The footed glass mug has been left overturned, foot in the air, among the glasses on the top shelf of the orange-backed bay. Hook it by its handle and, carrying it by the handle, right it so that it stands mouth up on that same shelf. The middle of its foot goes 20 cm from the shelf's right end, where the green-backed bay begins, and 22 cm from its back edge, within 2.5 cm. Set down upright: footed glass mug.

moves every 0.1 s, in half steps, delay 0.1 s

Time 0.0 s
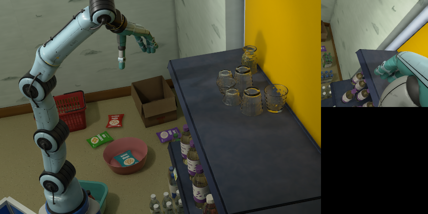C535 R455665574500600500559500581114t518487647i525624648m505625649r485625645l467623622e363681569

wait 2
Ri501500500r500488501l500497501
Ri502500500m502500500r500451492l502474508
Ri503500500r502430465l507437495
Rm502500500r503441437l509428462
Rr503473445l506454446
Rm501500500r501495470l501487457
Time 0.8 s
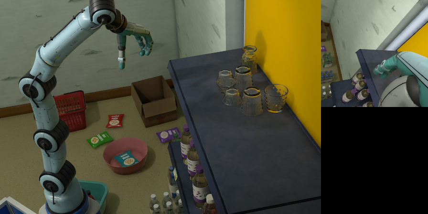C535 R455665574500600500559500581114t518487647i528624648m507625649r488548596l474548603e363681569

Rl499502481
Ri500499500r500500498l501501493
R507502505499498497500t500503501i500494501m500496500r500500499
R518504510496496492500t500507501i500491501m500493500l501500498
R535510523493490485500t500510501i500489500m500490500
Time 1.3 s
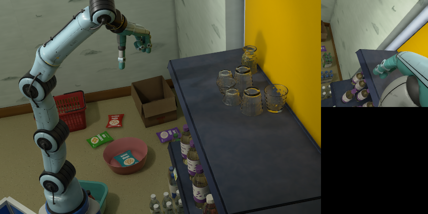C535 R455666575501600500559500581114t518489647i528620649m508622649r488548579l475546572e363681569

R552516533487484476500t500511500i500489500m500489500
R564520541485480469500t500510500i500490500m500489500
R571522546484480467500t500510500i500490500m500489500
R575522547483478464500t500511500i500490500m500489500
R575524547483478464500t500511500i500489500m500489500
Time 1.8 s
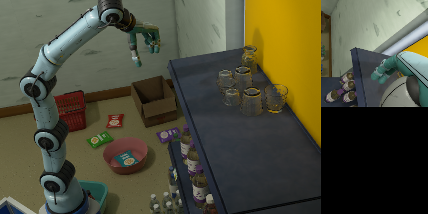C535 R469669582520598491548498588081t518505648i528602649m507605649r488548579l475546571e363681571

R575524547483478464500t500510500i500489500m500489500
R575524545483478462500t500510500i500489500m500489500
R575524545483478462500t500510500i500489500m500489500
R575524545483478464500t500509500i500489500m500489500
R575526545483478464500t500510500i500489500m500490500
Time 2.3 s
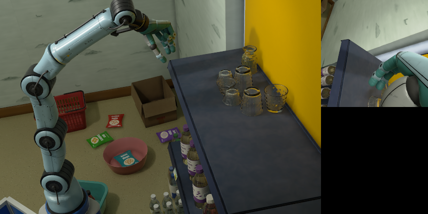C535 R487674591547587483532501595047t518521648i528585649m507588649r488548579l475546571e363681573

R575526545483478464500t500510500i500494500m500490500
R576526543483478462500t500511500i500495500m500495500
R575526545483478464500t500504500m500495500
R578528544483478464500t500505500
R578528544483476464500t500503499i500498499m500497499
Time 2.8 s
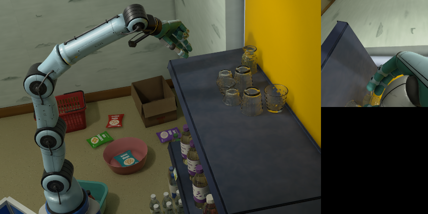C535 R505679601570569482517508598024t518534648i528575650m507576649r488548579l475546571e366681574

R579528542483476464500t500508498i500496499m500496499r500500497l500500498
R579528542483478464500t500501500i500501500m501500500r500501500l501500500
R579528542483478464500i500501500m500501500r500500501l500500501
R579526542483478462500l500500501
R579528542485476465500
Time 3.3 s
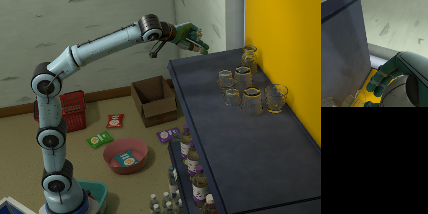C535 R523684611588547488504519598019t518537648i528574649m508574649r488548579l475546571e373682576

R579528542485478465500
R577530539484478467500
R574532536486480468500
R564536530488484475500
R550542521493490483500
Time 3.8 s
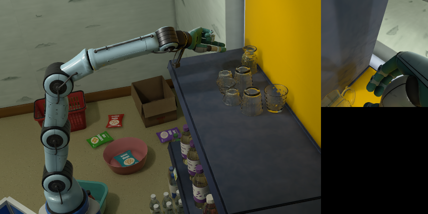C535 R541690620597523499494531595020t518537648i528574649m507575649r488548579l474546571e384685578

R537544515
R530548510
R523544508
R517534506
R509520505
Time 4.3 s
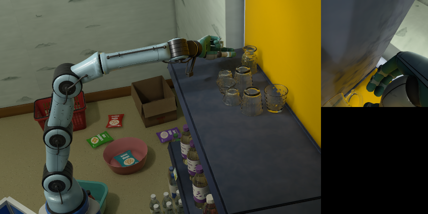C535 R549699623598518501493533594020t518537648i528574649m507575649r488548579l474546571e389687579

hold
hold
hold
R501500498
R504504499
R511510499
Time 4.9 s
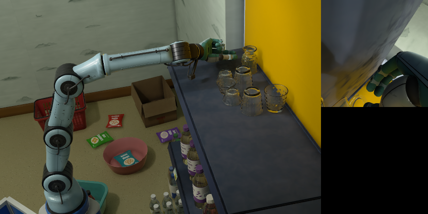C535 R550701623598517501493533594020t518537648i528574649m507575649r488548579l474546571e389687579

R518518502
R525522502
R528520505
R528514505
R527508507
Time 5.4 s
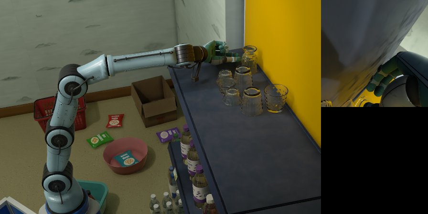C535 R554705624598518501493533594020t518537648i528574649m507575649r488548579l474546571e394689580

R527504507
R521500507
R515500505
Ri500501501
R504500501
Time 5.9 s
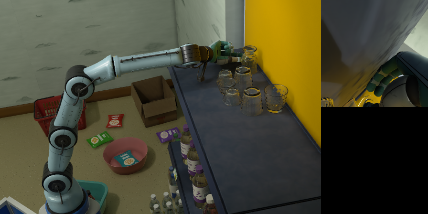C535 R559705625598518501493533594020t518537648i528574649m507575649r488548579l474546571e399691580

hold
hold
hold
hold
Rt500504500i500495500m500498501
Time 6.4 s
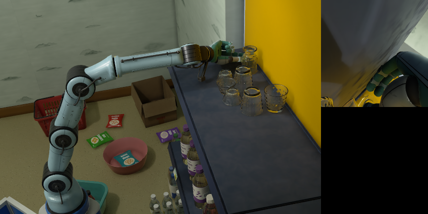C535 R559705625598517501493533594020t518537648i528575650m507575649r488548579l474546571e399691581

Rt500506500i500493500m500496501
Ri500493499m500495500
Rt500506500i500493500m500494500
Rt500506500i500494500m500494500
Rt500501500i500499500m500495500
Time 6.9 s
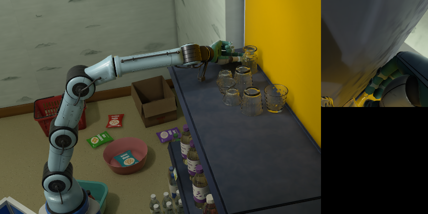C535 R559705625598517501493533594007t517542649i528567650m507567650r488548579l474546571e399691580

Rm500494500
Rt501509498i499494498m500498499r500500499
Rt502520494i498488497m500495497r500500497l501500498
Rt503524492i498487496m499493495r500500496l501501497
Rt502523491i497487495m499491495
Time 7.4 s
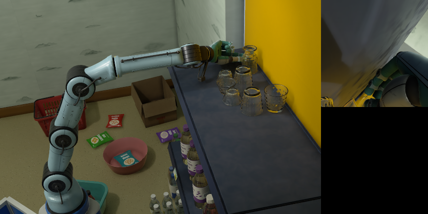C535 R559706625598518501493533594002t518544649i529565650m508564649r488548576l475547569e399691580

Rt502525490i496486494m499490494r500500496l501501497
Rt503527489i496485494m499489494l501501497
Rt503528489i496484494r500500497
Rr500501497l500500497
Rr500501497l500500497
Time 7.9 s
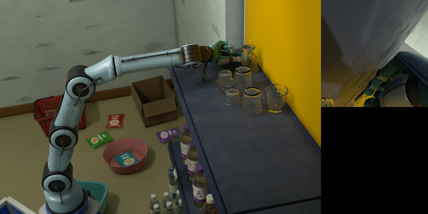C535 R559706625598518501493533594001t518545648i528564650m506563648r488548572l475548565e399691581

Rt501514495i499492497m500494497r500500499l500500499
Rt500499500i501500500m500499500r500499502l500500502
Ri500501500m500501500l501500502
Ri500501500
Rt500501500i500501500m500502500
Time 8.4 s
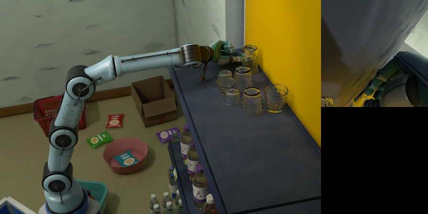C535 R559705625598517501493533594005t518542649i528566650m506564648r489547572l475548565e399691580

Rt500500499i500501499m500502500
Rt500496499i500505499m500505500l500500501
Rt500493498i499509498m500509500r500500502l500499502
Rt500493499i500509499r500501504
Rt500497500i500505500m501505501r500501504l500500502
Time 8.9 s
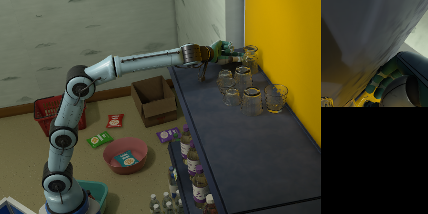C535 R559705625598517501493533594021t518535647i528574648m506574648r489548575l475547567e399691581

Rt500500501r500500503l500500502
Rr499500502l500500502
Rt500501500r499500502l500500502
Rt500501500l500500502
Rr500500501
R504500501l501499501
R504500499
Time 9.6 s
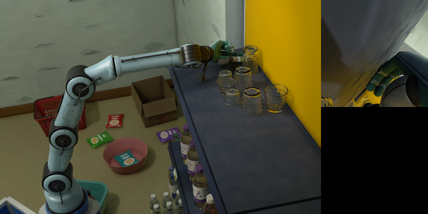C535 R559705625598518501493533594020t518537648i528575649m507575649r488548579l474547571e399691581

hold
Ri500500501
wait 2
Ri500499500
Rt500504500i500494499m500496500
Rt500505500i500492499m500495500
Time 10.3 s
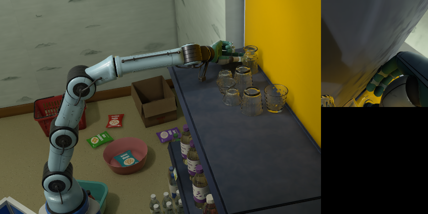C535 R560706625598518501493533594020t518537648i528574650m507575649r488548579l475546571e400691581

Rt500505500m500495500
Rt500505500i500495500m500495500
Rt500505500i500495500m500495500
Rt500503500i500497500m500494500
Rt500501499i500500499m500494499
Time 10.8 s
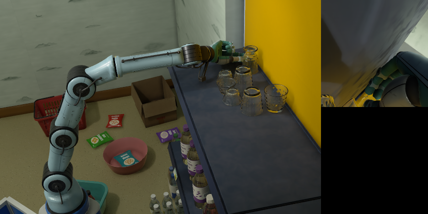C535 R560705625598517501493533594007t518542649i529566650m507566649r488548579l475546571e400691581

Rt501508498i499496499m500498499
Rt502518494i498491497m500495497r500500497l500501498
Rt502523492i498489496m499493495r500500496l501500497
Rl501500497
Rt502520493m499492496r500500496l501501497
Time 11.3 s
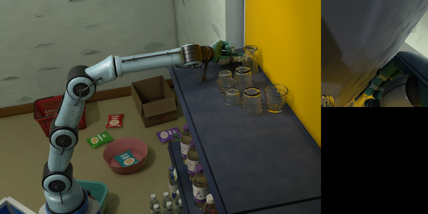C535 R560706625598518501493533594002t518544648i529564649m507564648r488548576l475547568e400691581

Rt502522492i497489496m500491496l501501497
Rt502525490i497488495r500500497l500500497
Rt503527489i496486495m499489494r500501497l500500497
Rt502524491i497488496m498490495r500501497
Rt501512496i499494498m499495498r500500499l500500499
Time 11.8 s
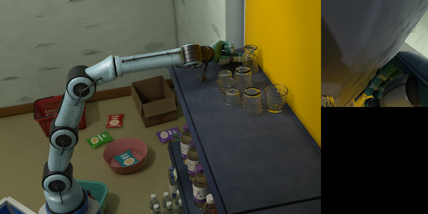C535 R560706625598518501493533594001t518545648i528564649m508564648r488548571l475548564e400691581

Rt500499500i501501500m501500500r500499502l500500502
R500498500m501501500
Ri500501500
Rt500500499i500501500m500501500
Ri500502500m500502500
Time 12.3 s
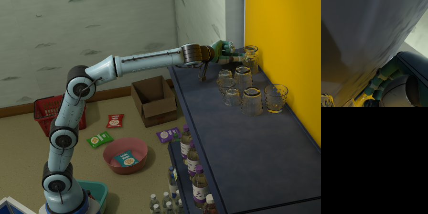C535 R560705625598517501493533594005t518542648i529566650m508565649r489547573l474548565e400691581

Rt500496500i500506500m500505500l501500500
Rt500492500i499509499m500509500r500500502l500500502
Rt500494500
Rt500498500i500504500r500500502
Rr500500503l500500502
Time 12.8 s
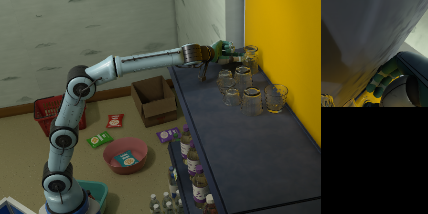C535 R560705625598517501493533594021t518536648i528574649m508574649r489547575l474548567e400691581

hold
Rl500500502
R500498500r500501502
hold
R502498501l501499501
R504498501
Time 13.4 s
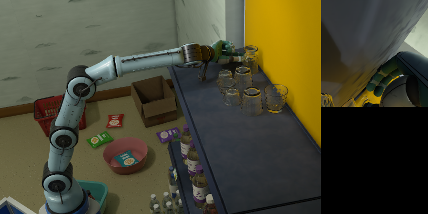C535 R560705625598517501493533594020t518536648i529575649m508574649r489548578l474547570e400692581

R506498502
R506500500l500500501
hold
hold
hold
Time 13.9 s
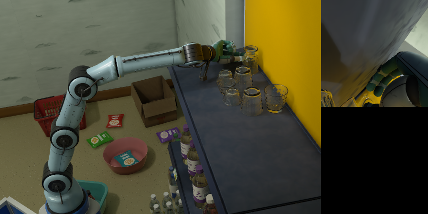C535 R561705625598517501493533594020t518536648i529575649m508574649r489548579l474547571e401692581

R502498501t500502500i500498500m499499500
Rt500505500i500495500m499496500
R504500501i500495500
Rt500505500i500494500m500496500
Rt499505500i500494500m500496500
Rt500505500i500494500m500496500
Rt500500499i499499499m500496500
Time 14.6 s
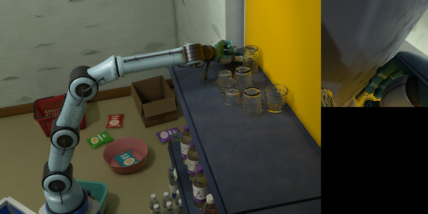C535 R562705625598517501493533594008t518542649i529568650m507568649r489548579l474547571e402692581

Rt500500499m500496500
Ri499500499m500496500
Rm500495500
Rt501510497i499495498m500497498r500500499l501500499
Rt502520494i498491497m500494496r500500496l501500497
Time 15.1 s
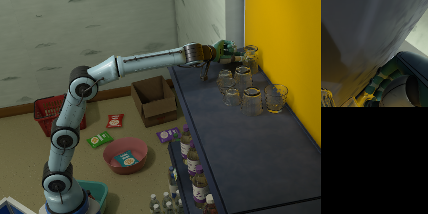C535 R562705625598517501493533594005t518542648i528567649m507562649r489548579l475547571e402692581

Rt503527490i498488496m499491494
Rr500500496l501500497
Rt502523491i498487495m499489494r500500497l501500497
R498498499i497486495r500500497
R498494499t501522491r499500497l500500497
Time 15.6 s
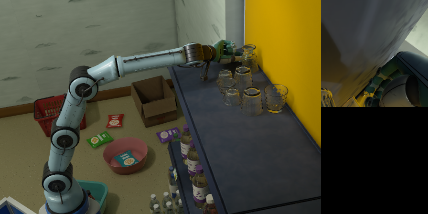C535 R562705625598518501493533594000t519546647i528566649m507563648r489548573l476547566e402692581

R497488501m499489494r499500497l500500497
R496478501502500501500r500501497
R491468501504500499500i498486494r500501497l500501497
R488454498510500501500
R484444499518500504500
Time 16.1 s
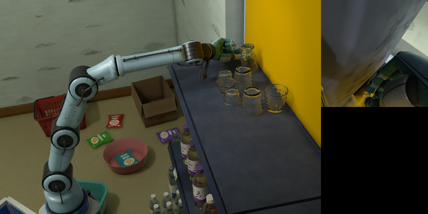C535 R560700626598518502493530595000t519546647i528566649m507562648r488548568l475548562e401692581

R477432494526502505500t500522491m500490495r499502499l500501499
R471424492532502505500
R461416484539502505500
R457414477542502506500r500502499l500501499
R450416466544502507500
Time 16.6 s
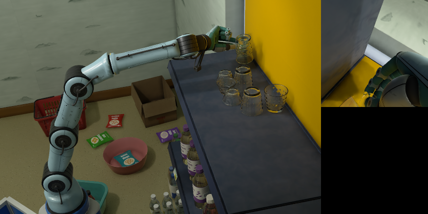C535 R555686624598521505493509599000t519546647i529566649m508562648r488550567l474549561e395689578

R447422458544502507500
R446432448544504507500
R447440439544504507500
R451450428546504507500
R455458421546504507500
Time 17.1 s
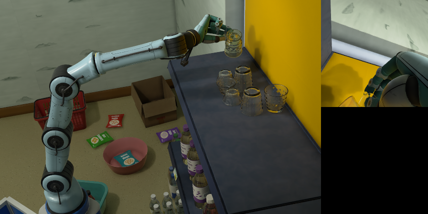C535 R543670614597523510496474596000t520546647i529566649m508562648r488552567l474550560e383685573

R460466414544504507500
R464472409544504507500
R470480403544504507500
R475486400544504507500
R480490400544506507500t499522491m499492495
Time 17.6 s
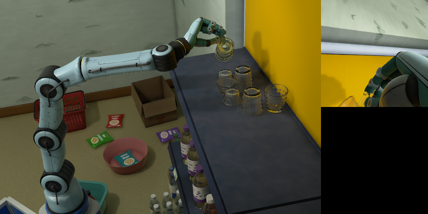C535 R534664594596524516501442581000t519546647i529566649m508561648r488552567l474550560e374683570

R482492400544506507500
R488498401544506507500
R489498399544506507500
R493500398544506507500
R495502397544506507500
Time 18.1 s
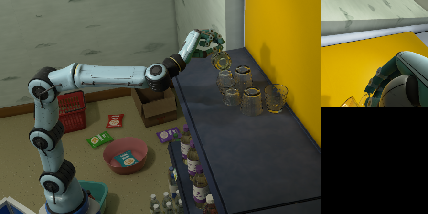C535 R530662572595522521507418556000t519546647i529566649m508562648r488552567l474550560e371683567

R499504398544506507500
R501504399544506507500
R504506398544506507500
R506508398544506507500
R507508399544506507500
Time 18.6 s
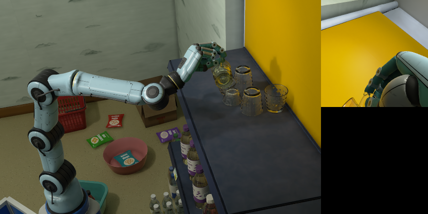C535 R530663550595519525513404525000t519546647i529565649m508562648r488552567l474550560e372684563

R507508399544506507500
R509508400544506507500
R511508400546506507500
R513508401546506507500
R514510399546506507500
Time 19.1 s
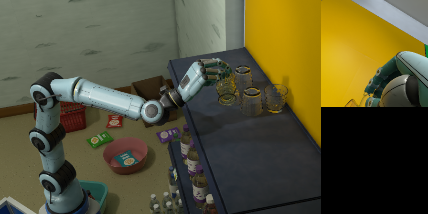C535 R531664528595515527518402490000t518546647i529565649m508563648r488552567l474550560e376685559

R516510400544506507500
R515510402544506507500
R515510402544506507500
R517512402546506507500
R518514400546506507500
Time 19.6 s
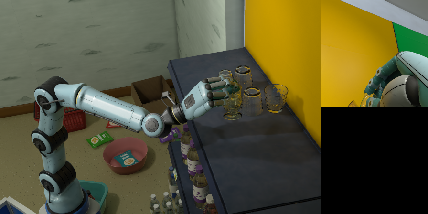C535 R534666505595510528522412457000t517546647i529564648m508563648r488552567l474550560e381687554

R517514402546506507500
R516514404546504507500
R517514408544504507500
R517518415544506507500
R515524420546506507500t506520492i497487495m499491496
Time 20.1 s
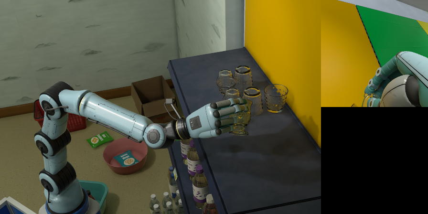C535 R537669484596505528524434429000t513550645i528563648m507559646r488552567l474550560e387690547

R510528434546506507500t509515494i496487494m499493497
R510534442546504507500
R507536456544504507500t509516494i496487494
R505540468546504507500
R505542480546504507500
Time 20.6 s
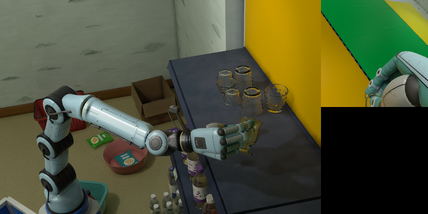C535 R540676470596500526525464410000t513552645i527562648m507558646r488552567l474550560e389691544

R502538488544504507500
R500530494538504507500
R499524497532502505500t510517494
R500516500524502504500
R500512500516502503500
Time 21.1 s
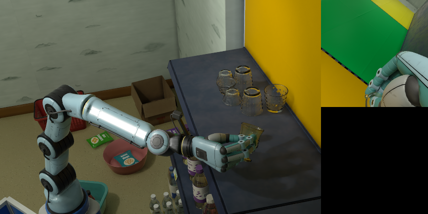C535 R540683468597496524523493403000t513552645i527562648m507558646r488552567l474550560e388690546

Rt511517494i497486494
hold
hold
hold
hold
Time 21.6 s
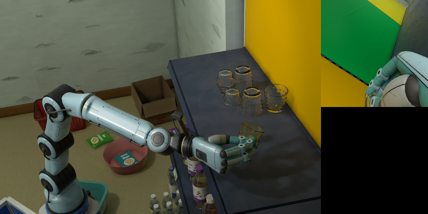C535 R540685468597496523523498403000t514552646i526563648m507558646r488552567l474550560e388690546

R506502502504500501500t511517493i498484493m500493496
R511504504507498505500
R518508508512498508500
R523508508515500512500
R525510507515502512500
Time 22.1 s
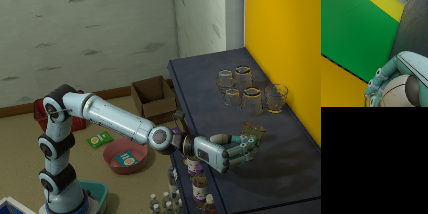C535 R543686469597498524524505403000t515552646i528562648m508558646r488552567l474550560e390690546

R522506503514502509500
R520506505514500509500t511517493i496484492
R523506508514498509500
R523508508515500512500
R520512505514502509500
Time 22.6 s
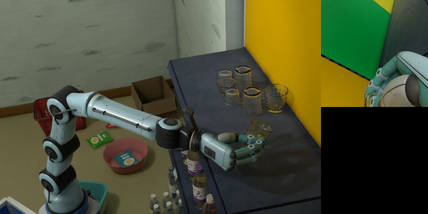C535 R548688470597503524523517404000t515551646i527562648m508558646r488552567l474550560e394692545

R514516503512502508500
R508516501
R504514499
hold
hold
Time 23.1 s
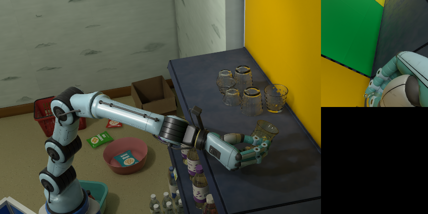C535 R550691471597505523521522405000t515551646i527562648m508558646r488552567l474550560e395693544

hold
R494498500499500502500t503520491i499492497
R488496498501500504500
R484494499500500506500
R484496499
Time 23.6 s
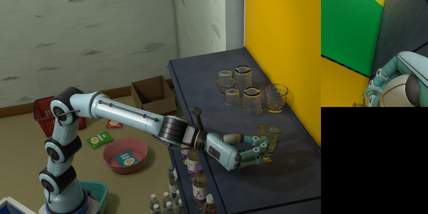C535 R549691471597507523521523405000t518552646i527561648m508559647r488552567l474550560e394692545

R485502499499500504500
R490508499
R490512499t502519492
R490510499
R486508497
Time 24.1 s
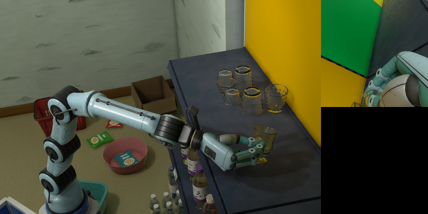C535 R546692470597509523521523405000t518552646i527561648m508559647r488552567l474550560e392691545

R486506497m499492496
R485508495i498490496
R486508497
R484506497t501513495i499493498m499494498r500500499
R486506497t500505498i499497499m499498499
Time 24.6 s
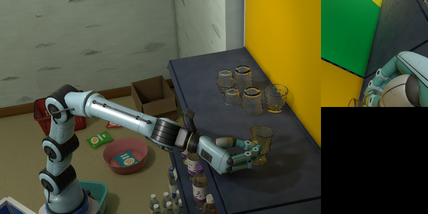C535 R543694470597509523521523405000t519552646i528561648m508559647r488552567l474550560e390690546

R485506495t500506498m499497499
R487508495i499496499
R484508497
R486508497
R488506498
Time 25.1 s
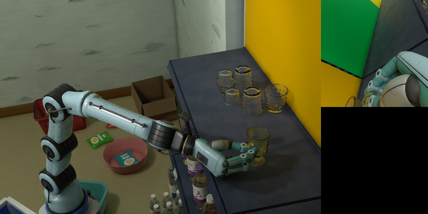C535 R540695469597509523521523405000t518551646i528561649m507559648r488551566l474550560e388689547

R492504497
hold
R498500499
hold
hold
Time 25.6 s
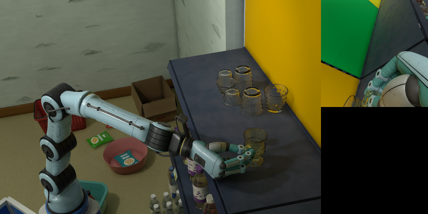C535 R539696468597509523521523405000t518551646i528561649m507559648r488551566l474550560e387689547

R498500499t501506498i499498499m500498499r500500501l500500501
R496500499t500498500i500504500m500505500r500500504l501499502
R494500498t500489501i501507500m500512501r500497509l501498506
R492500497t499486502i500507500r500497509l501497509
R489498496t500487502i500510501m500511502r500498507
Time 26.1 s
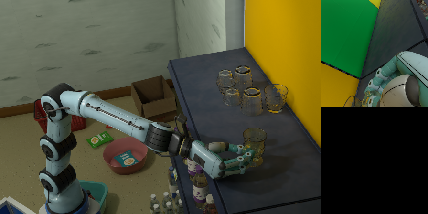C535 R538696468597509523521523405002t518546647i528566648m507567648r488549573l474548564e387689547

R487498494t500491501m500506501r500499504l500499505
R486498493t501494500
R486500493t501496500
R487498495l501500500
R489498496
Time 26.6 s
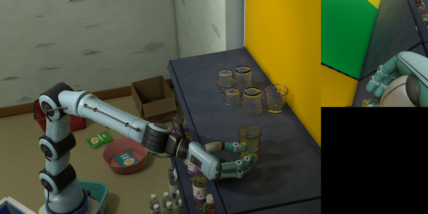C535 R536696467597509523520523405023t517534648i528574649m507575649r488548578l474546571e385688547

R492498497t502500501
Rt502501501
Rt502502501
Rt502502500
hold
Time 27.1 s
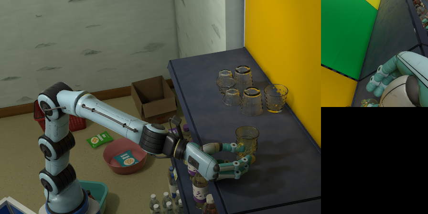C535 R534696466597509523520523405021t518535649i528574649m507575649r488548578l475546571e384688547

Rt501501499
hold
hold
R500500500498500499500t500501500
R502502501496500501500
R501502503493500502500
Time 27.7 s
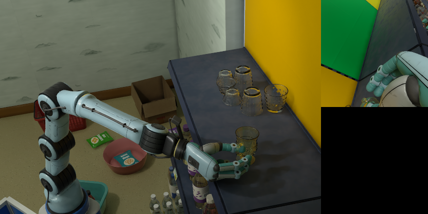C535 R535696466597509523521522405020t518537648i528574649m507575649r488548578l475546571e384688547

R501504503491498501500
R501504503491498501500t500499500
R503506503491500501500
R503504503493500502500
R501504503493500502500
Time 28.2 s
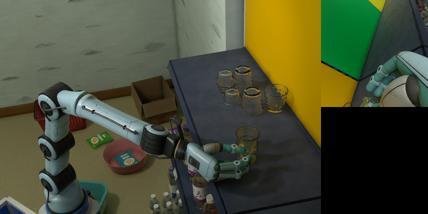C535 R535697467597512523521515403020t518537648i528574649m507575649r488548578l475546571e385688548

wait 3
R500500500
hold
hold
R495500502
R492500504
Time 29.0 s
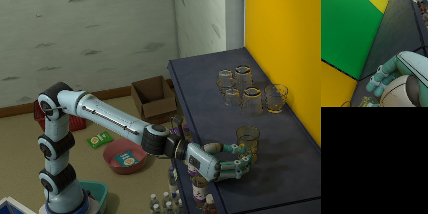C535 R535697467597513523521514403020t518537648i528574650m507575649r488548578l475546571e384688548

R487500506t499500500
R483500507
R475498506
R468498502
R466498499
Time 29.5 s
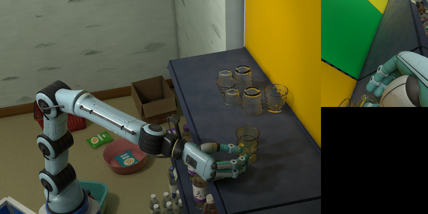C535 R532697469597513523521514403020t518536648i528574650m507575649r488548578l475546571e381687550

R469500498
R479500499
hold
hold
hold
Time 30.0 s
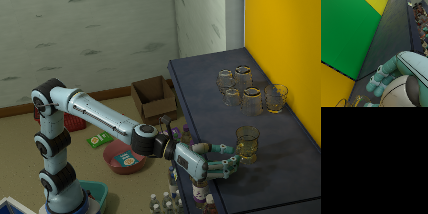C535 R527697468597513523521514403020t517536648i528574649m507575649r488548578l475546571e378686551

R479490495t500499500i500502500m500501500
R455480489t500495500i500505500m500505500
R428466481t500492500i500508500m500508500
R416462479t501492500i500508500m500508500
R418462480
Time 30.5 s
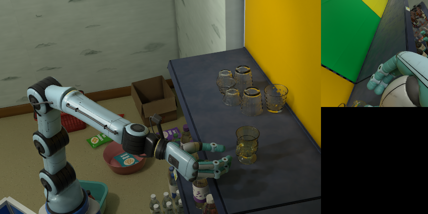C535 R517693466597513523521514403035t517529648i528582649m507582649r488548578l475546571e372684554

R429468484
R457482489t500499500
hold
hold
hold
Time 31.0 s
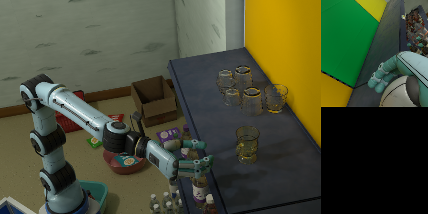C535 R507689464597513523521514403039t518527648i528584649m507584649r488548578l475546571e367683556

hold
hold
hold
hold
hold
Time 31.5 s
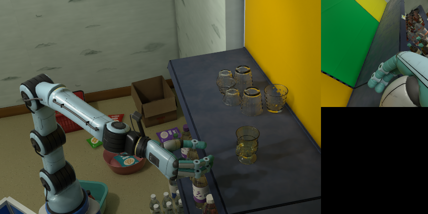C535 R507688464597513523521514403039t518527648i528584649m507584649r488548578l475546571e367683556

hold
hold
hold
hold
hold
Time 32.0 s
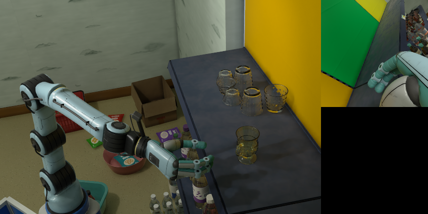C535 R507688464597513523521514403039t518527648i528584649m507584649r488548578l475546571e367683556

done
